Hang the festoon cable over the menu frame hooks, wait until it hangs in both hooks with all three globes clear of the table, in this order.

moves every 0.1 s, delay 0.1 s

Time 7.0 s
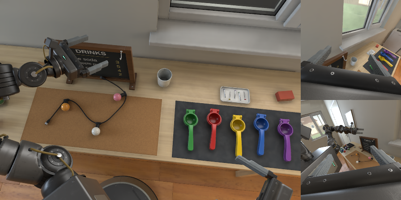C567 R545641259417507556556508582110e600688181 L457661363575529559560507420110e351624292

hold
R500498500 L500498500
R500494500e500494500 L500494500e500494500
R500488500e500488500 L500488500e500488501
R500482499e500482499 L500482500e500482501
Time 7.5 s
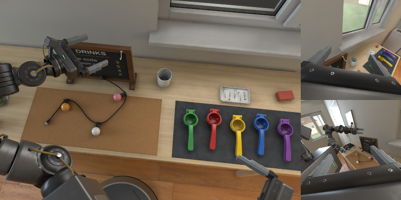C567 R545639259417507556556508582110e601687181 L457659363575529559560507420110e351623292

R499478499e500478500 L500478499e500479499
R499473500e500474501 L500472499e501475496
R500474500e500475501 L500474500e501475498
R500476500e500476501 L500476500e501476499
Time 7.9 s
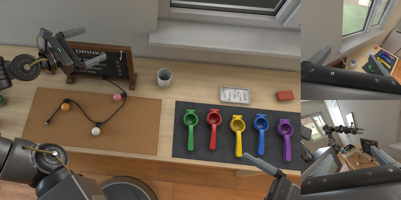C567 R545629259417507556556508582110e601678181 L457649363575529559560507420110e352614291

R501478500e500478500 L500478500e500478500
R500478500e500478500 L500478500e499479500
R500479500e500479500 L500479500e499479500
R500479500e500480500 L500479500e500479500
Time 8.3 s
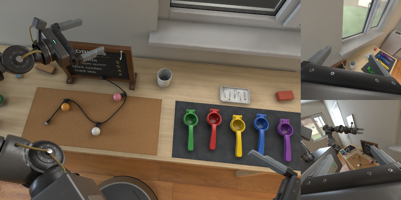C567 R545619259417507556556508582110e601667181 L457640363575529559560507420110e352603291

R500478500e500479500 L500478500e500478499
R500480500e500480500 L500479500e499480500
R500479500e500479500 L500479500e500479500
R500480500e500480500 L500480500e499480501
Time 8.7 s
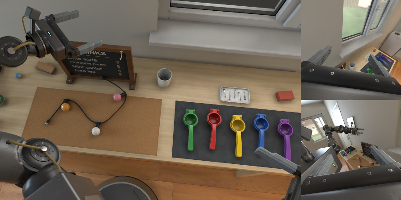C567 R545611259417507556556508582110e601658181 L457631363575529559560507420110e352594291

R500479500e500479500 L500480500e500479501
R500479500e500479500 L500479499e500479500
R500478500e500479500 L500478500e500478499
R500479499e500479500 L500479500e500479500
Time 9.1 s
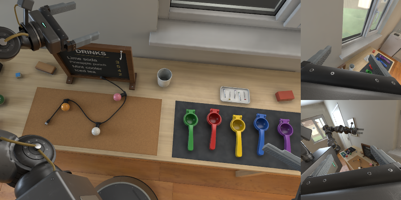C567 R545603259417507556556508582110e601652181 L457624363575529559560507420110e352588291

R500480499e500480500 L500479500e500479500
R500481500e500481499 L500481499e499480501
R500484500e500483498 L500484500e498482503
R500489500e500488498 L500490500e498487504
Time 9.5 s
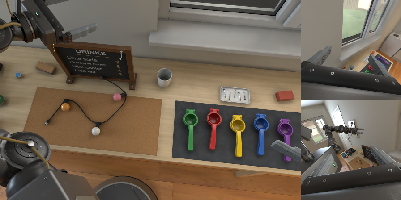C567 R545594259417507556556508582110e601642181 L457615363575529559560507420110e352577291

L500495500
L500498500
hold
hold
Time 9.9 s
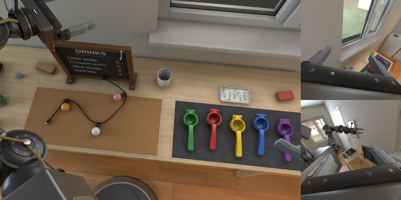C567 R545594259417507556556508582110e600641180 L457614363575529559560507420110e351576292

hold
L513506508500499496468e514488517
L526514516499499493460
L536526523498497490460
L538533526498496489460
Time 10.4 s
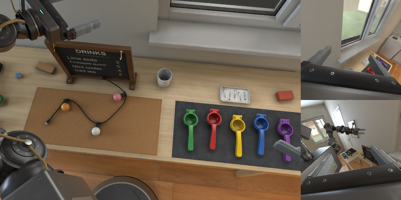C567 R545593258417507556556508582110e600640180 L463617366576525560561503421097e357576307

L532540527497495490460
L525544525496494493460
L516548520496493495460
L511553516495492498473
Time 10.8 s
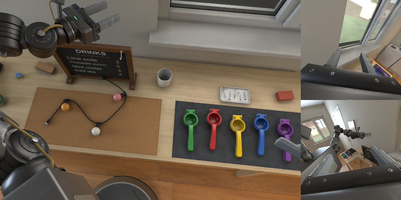C567 R546594259417507556556508582110e601640180 L475631376575519564566492425047e362592329

L506556509494492500500
L503558503494492501500
L501559495494492502500
L500558488493493504500
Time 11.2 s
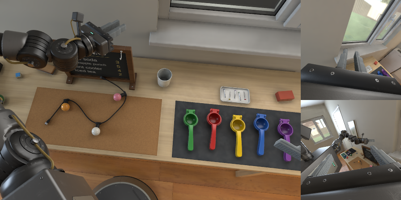C567 R545593259417507556556508582110e601640180 L478653381568523570573486433020e367617343

L498557481493494504500
L498554477494494505500
L496555475494494506500
L495555476493495506500
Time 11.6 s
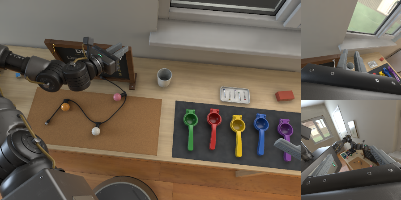C567 R545593259417507556556508582110e601640180 L478679373559535573580485442020e376651348

L493557479493495507500e512616453
L491557480493495508500e504610430
L487557482493495508500e499589421
L487555483493495508500e500562431
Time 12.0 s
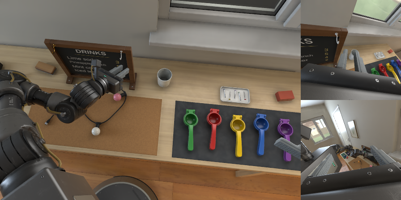C567 R545593259417507556556508582110e601640180 L475703363551549571585487449020e379692325

L488556483492496509500e501540449
L490558483492497509500e501523466
L490558483492497509500e498511481
L489557483491497509500e496504490
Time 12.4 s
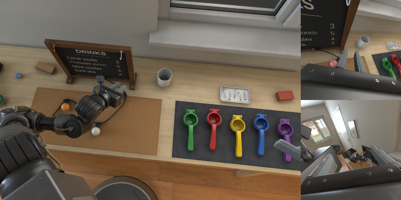C567 R545593259417507556556508582110e600640180 L471726356540562568588493454020e379703310

L489554484492498509500e496499497
L489550485492498508500e496498501
L491541487493499507500e497497502
L493532490494499506500e498498501
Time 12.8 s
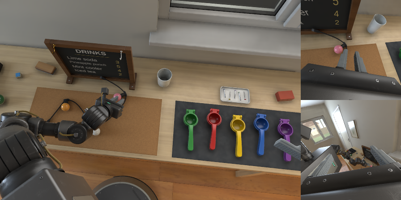C567 R545593259417507556556508582110e601640180 L467745350532572562590497457020e378703308

L496518494e499499501
L498507497
hold
hold
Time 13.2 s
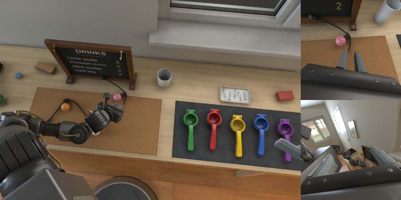C567 R545593259417507556556508582110e601640180 L465754348527576558591500458020e377703309

hold
hold
L505508509
L508518517
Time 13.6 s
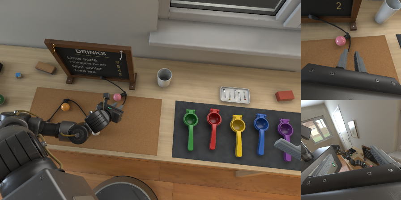C567 R545593259417507556556508582110e601640180 L465755349527576558591500458020e377702309

L510525523
L510526522
L509524519
L507520514
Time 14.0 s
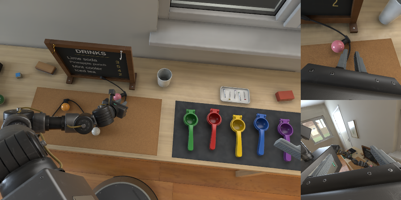C567 R545593259417507556556508582110e601640180 L469764357527576559591500458020e380703311

L504516507
L502511503
L500506501
hold
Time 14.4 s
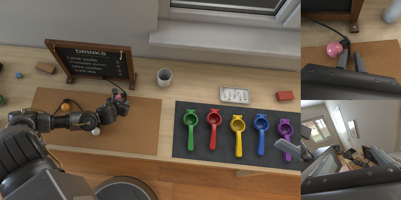C567 R545593259417507556556508582110e601640180 L470770360527576558591500458020e384705311

hold
L500500500500500500480
hold
hold
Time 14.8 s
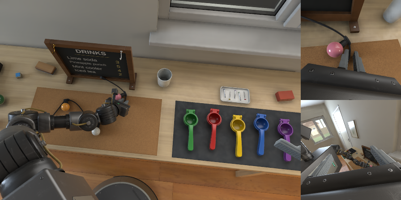C567 R545593259417507556556508582110e601640180 L470770360527576558591500458004e384705311

hold
hold
hold
L501484501501504501500e495494503
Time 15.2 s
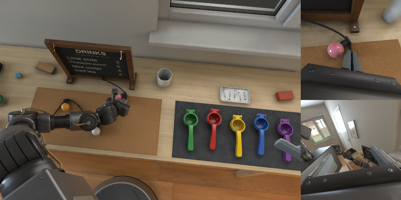C567 R545593259417507556556508582110e601640180 L470770360527576558591500458004e384705311

L501466502502508503500e489486511
L502452503503512504500e484478519
L503448502504515505500e484474524
L503449501505517506500e486471526
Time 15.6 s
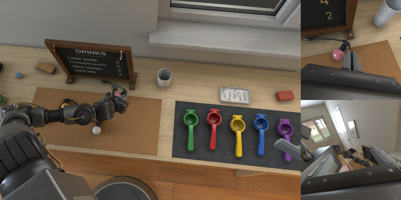C567 R545593259417507556556508582110e601640180 L471753361532576557583506445004e378698317

L503453500505518506500
L503457500505519506500
L502462499505519506500
L502465499505518507500
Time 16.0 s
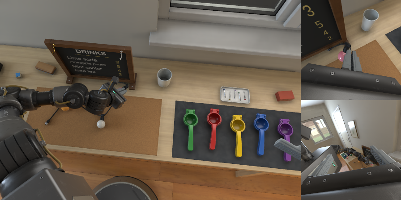C567 R545593259417507556556508582110e600640180 L472735361540574554565518427004e375684330

L502468498504518507500
L502469499504518507500
L501471499504519506500
L501470499505519506500
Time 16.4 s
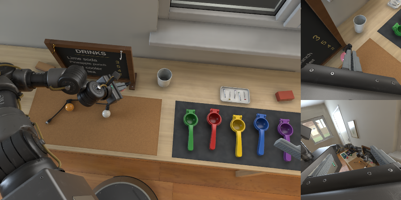C567 R545593259417507556556508582110e600640180 L473724360545575549546527416004e377672340

L501470499505518506500
L502469499505518507500
L502469500505518507500
L502468502505518506500
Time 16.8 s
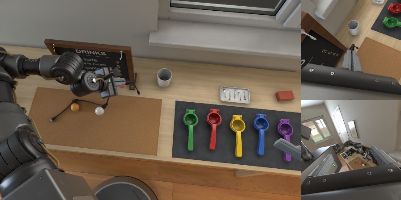C567 R545593259417507556556508582110e600640180 L474712360550576542520537409004e377659346

L502468503505518506500
L502468506505518506500
L502469510504517506500
L503473516503514504500
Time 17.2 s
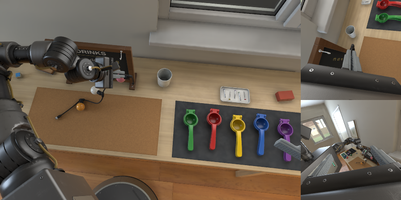C567 R545593259417507556556508582110e601640180 L474698362553578533491544411004e377646350

L503479521503510503500
L503488522
L503495520501502501500
L502500519
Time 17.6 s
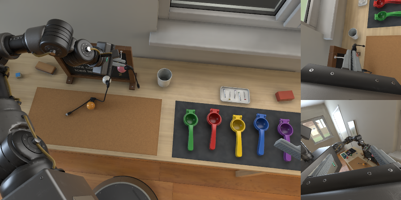C567 R545593259417507556556508582110e601640180 L476692370554579530481546413004e378644351

L502500519
L503502518
L504505516
L505510510
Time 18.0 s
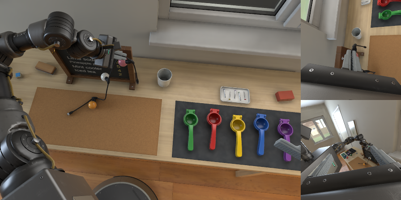C567 R545593259417507556556508582110e601640180 L477693378554579530481546413004e380647351

L506513505
L507514500
L508513498
L506507498
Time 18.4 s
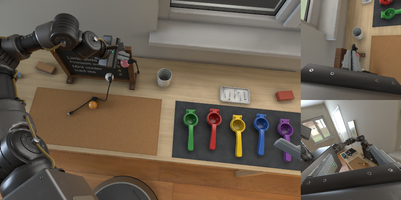C567 R545593259417507556556508582110e601640180 L479699379554579530481546413004e382652351

hold
hold
hold
hold
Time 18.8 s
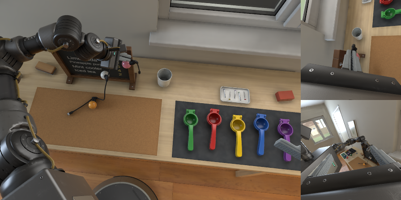C567 R545593259417507556556508582110e601640180 L480699379554579530481546413004e383653351

hold
hold
hold
hold
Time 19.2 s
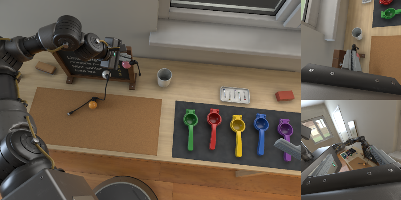C567 R545593259417507556556508582110e601640180 L480699379554579530481546413004e383653351

hold
hold
hold
hold
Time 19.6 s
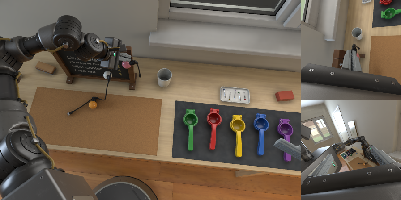C567 R545593259417507556556508582110e601640180 L480699379554579530481546413004e383653351

hold
hold
hold
hold
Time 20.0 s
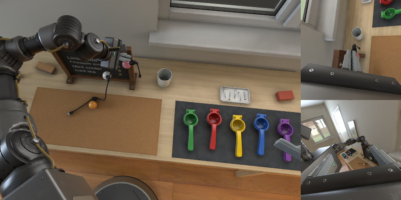C567 R545593259417507556556508582110e601640180 L480699379554579530481546413004e383653351

hold
hold
hold
L500501500500500500514
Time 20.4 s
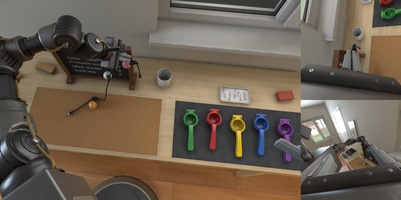C567 R545593259417507556556508582110e601640180 L480699379554579530481546413004e383653351

hold
hold
hold
hold
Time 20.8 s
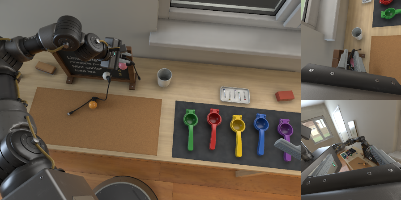C567 R545593259417507556556508582110e601640180 L480699379554579530481546413018e383653351

hold
hold
hold
L494491496
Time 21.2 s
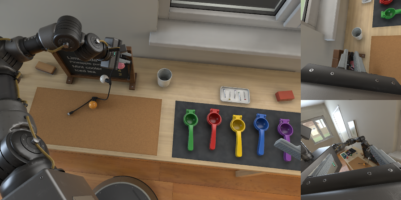C567 R545593259417507556556508582110e601640180 L480699379554579530481546413018e383653351

L486483492
L477481487500499499500
L473485482
L472493479500498498505e475405485
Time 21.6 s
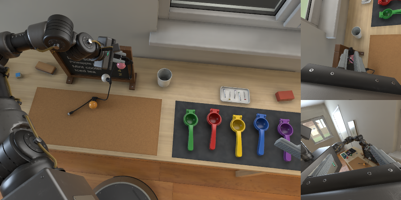C567 R545593259417507556556508582110e600640180 L472693374554578531483546413018e373635349

L473511476499497497500
L472529477499495496503
L473542480498496497500
L473547483498496497500
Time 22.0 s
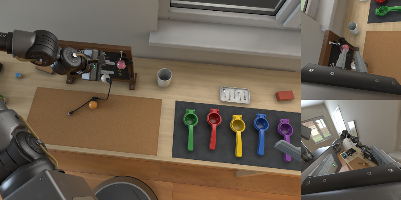C567 R546593258417507556556508582110e600640180 L463700365555577533488546412025e370615345

L473548484499496497500
L473548484499497498500
L473548485499498499500
L474548487499498499500
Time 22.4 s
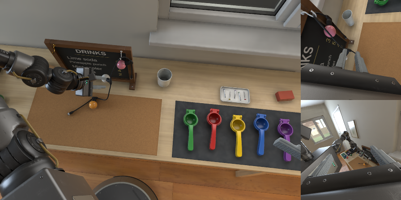C567 R545593259417507556556508582110e600640181 L450722359556576534494544411025e368623345

L474548488498499499500
L473547491
L473545493498500500500
L475541495498500501500
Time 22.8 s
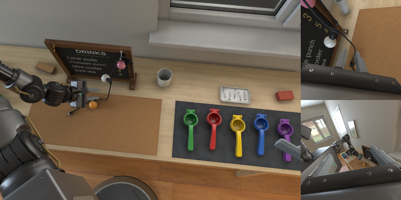C567 R545593259417507556556508582110e601640180 L441739355556576532495543410025e368632345

L479533497498501501500
L484525498
L491513499
hold
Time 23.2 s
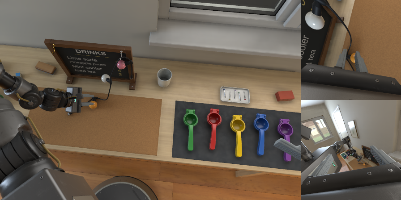C567 R545593259417507556556508582110e601640180 L433752354556577530493540409025e368642344

hold
L507510504502498502497
L514520508504495504495
L519526510505494504500
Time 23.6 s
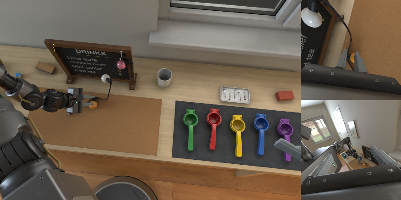C567 R545593258417507556556508582110e601640180 L435756355553578534495543410020e369647344

L519527511504495503500
L517524511
L513519509501499501500
L508513507
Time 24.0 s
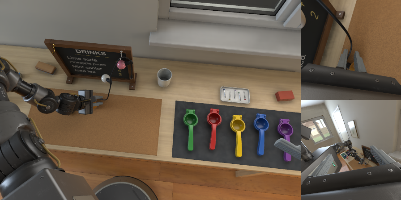C567 R545593259417507556556508582110e601640180 L442765359550578539498546411020e371658343

L506509505
L503505502
hold
hold
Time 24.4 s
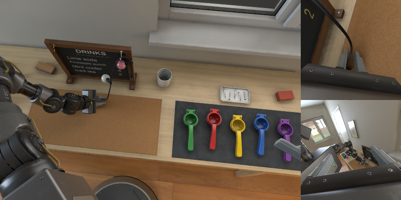C567 R545593259417507556556508582110e601640180 L444768361549578539498546411020e373662342

L499499500500500500480
hold
hold
hold
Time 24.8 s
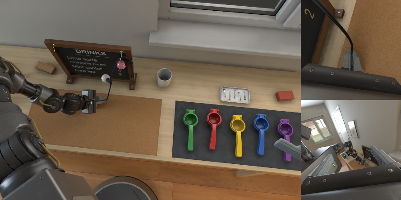C567 R545593259417507556556508582110e601640180 L444768361549578539498546411004e373662342

hold
hold
hold
hold
L496485502501499501500
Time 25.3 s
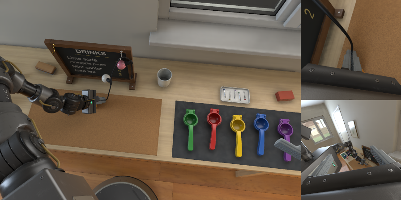C567 R545593259417507556556508582110e601640180 L444768361549578539498546411004e373662342

L490469504501498503500
L483456505502498505500
L479452505503497506500
L474451505503496507500
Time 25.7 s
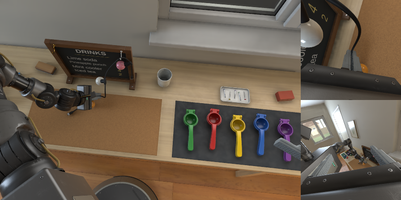C567 R545593259417507556556508582110e600640180 L438753363543580543498548413004e370646345

L472452505503495507500
L468452505504495508500
L466454505505495509500
L464455505505494510500
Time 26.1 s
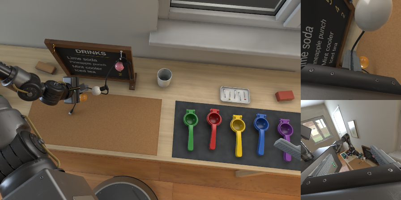C567 R545593259417507556556508582110e600640180 L427736364532581549498552415004e368629345

L463456505505494511500
L462456506505494511500
L462456506505493511500
L462456508505493511500
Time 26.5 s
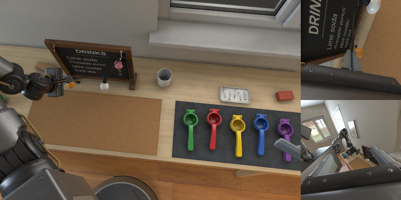C567 R545593259417507556556508582110e600640180 L412718367516581556497558418004e369607342

L465455510505493511500
L471457514505494510500
L479461518504495509500
L488471522503497506500
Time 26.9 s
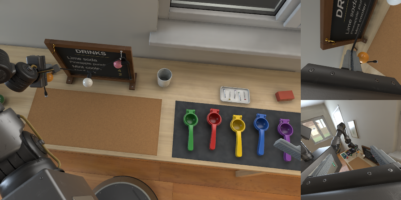C567 R545593259417507556556508582110e600640180 L398698372498578563495563422004e380581336

L494480525502498504500
L498491523
L500497520
L501501518
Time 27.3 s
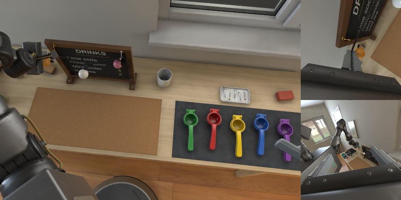C567 R546593259417507556556508582110e601640180 L396693380494576564495564423004e387575336

L501501518
L502503517
L501506515
L500512509
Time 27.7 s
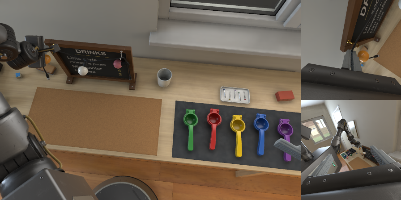C567 R545593259417507556556508582110e601640180 L397695388494576564495564423004e390577339

L498515504
L496516500
L495514500e496513507
L496509499e499508505
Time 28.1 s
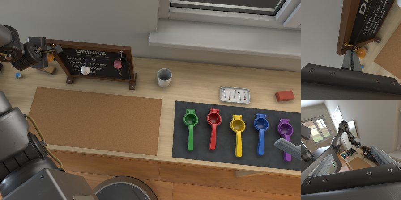C567 R545593259417507556556508582110e601640180 L396701389494576564495564423004e388583342

Le501504503
hold
hold
hold
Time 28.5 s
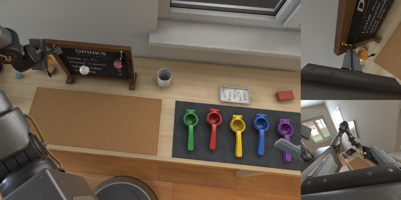C567 R545593259417507556556508582110e600640180 L396702389494576564495564424004e388584343

hold
hold
hold
hold
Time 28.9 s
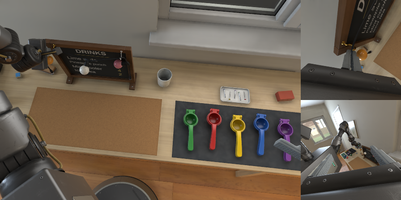C567 R545593259417507556556508582110e601640180 L396702389494576564495564423004e388583343

hold
hold
hold
hold
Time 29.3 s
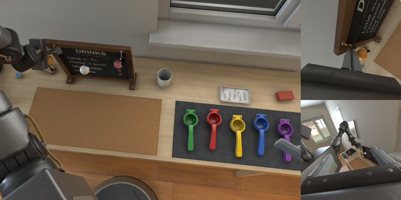C567 R545593259417507556556508582110e601640180 L396702389494576564495564423004e388583343

hold
hold
hold
hold
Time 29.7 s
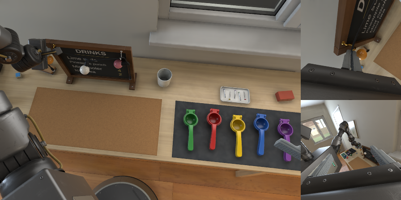C567 R545593259417507556556508582110e601640180 L396702389494576564495564423004e388583343

hold
hold
L500500500500500500515
L500500500500500500513
hold
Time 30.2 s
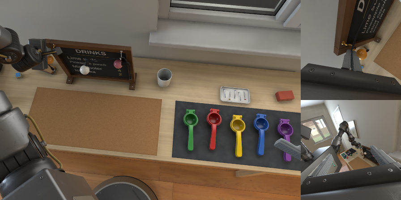C567 R545593259417507556556508582110e601640180 L396702389494576564495564423004e388583343

hold
L500498499500500500492
L500492493
L501483486500500500517
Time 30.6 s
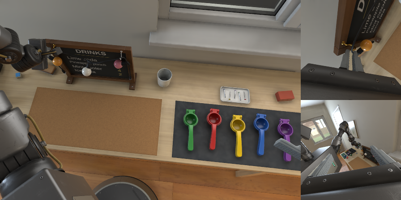C567 R545593259417507556556508582110e600640180 L396701389494576564495564423008e388582342

L502474477
L502467472500500500536
L500466469
L500468470500499500522
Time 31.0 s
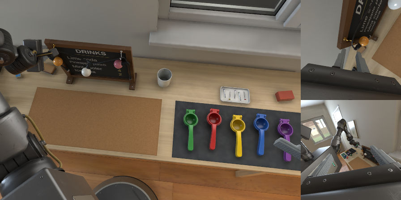C567 R545593259417507556556508582110e600640180 L396690380494576564495564423044e389570333

L499473475
L499479481
L499489490
hold
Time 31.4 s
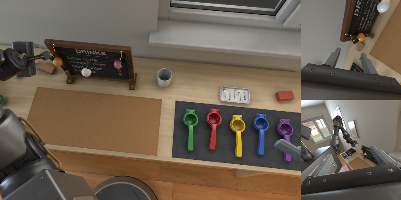C567 R545593259417507556556508582110e600640180 L396680370493576564495564424060e389562324

hold
L500500501
L500500500
hold
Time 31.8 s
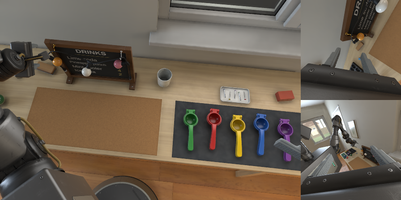C567 R545593259417507556556508582110e600640180 L396680370493576564495564423060e389562323

hold
hold
hold
hold
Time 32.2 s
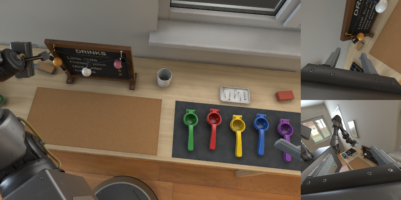C567 R545593259417507556556508582110e601640180 L396680370493576564495564423060e389562324

hold
hold
hold
hold
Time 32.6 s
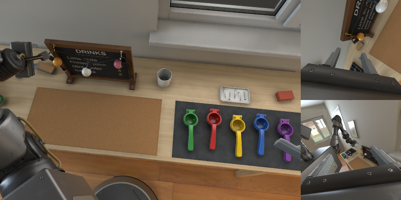C567 R545593259417507556556508582110e601640180 L396680370493576564495564423060e389562324

hold
hold
hold
hold
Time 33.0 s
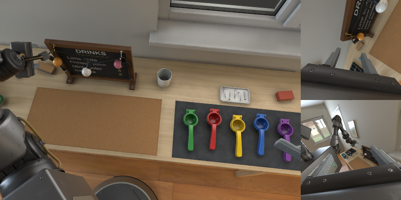C567 R545593259417507556556508582110e601640180 L396680370493576564495564423060e389562324

hold
hold
hold
hold
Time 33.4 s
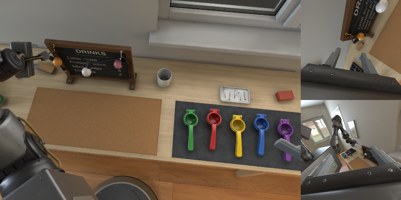C567 R545593259417507556556508582110e600640180 L396680370493576564495564423060e389562324

hold
hold
hold
hold
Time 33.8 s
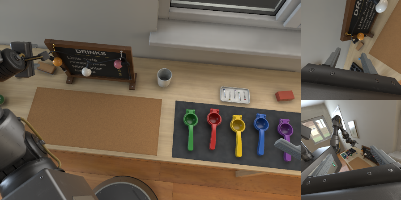C567 R545593259417507556556508582110e600640180 L396680370493576564495564423060e389562324

hold
hold
hold
hold
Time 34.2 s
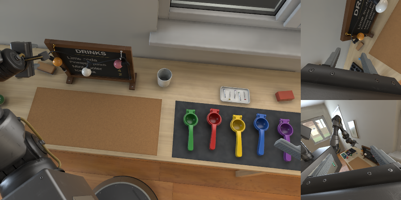C567 R545593259417507556556508582110e600640180 L396680370493576564495564423060e389562324

hold
hold
hold
hold
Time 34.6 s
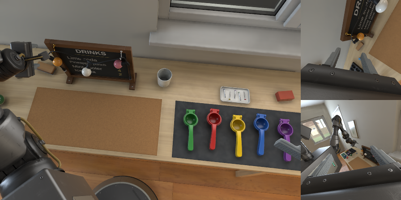C567 R545593259417507556556508582110e601640180 L396680370493576564495564423060e389562324

hold
hold
hold
hold
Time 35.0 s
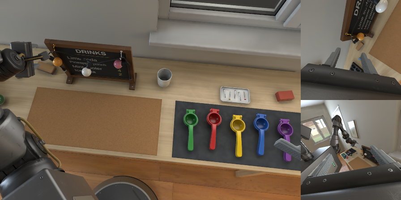C567 R545593259417507556556508582110e600640180 L396680370493576564495564423060e389562324

hold
hold
hold
hold
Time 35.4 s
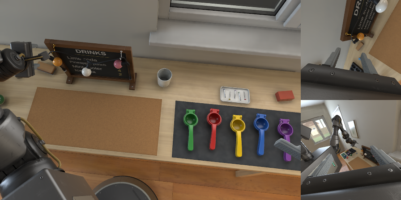C567 R545593259417507556556508582110e600640180 L396680370493576564495564423060e389562324

done
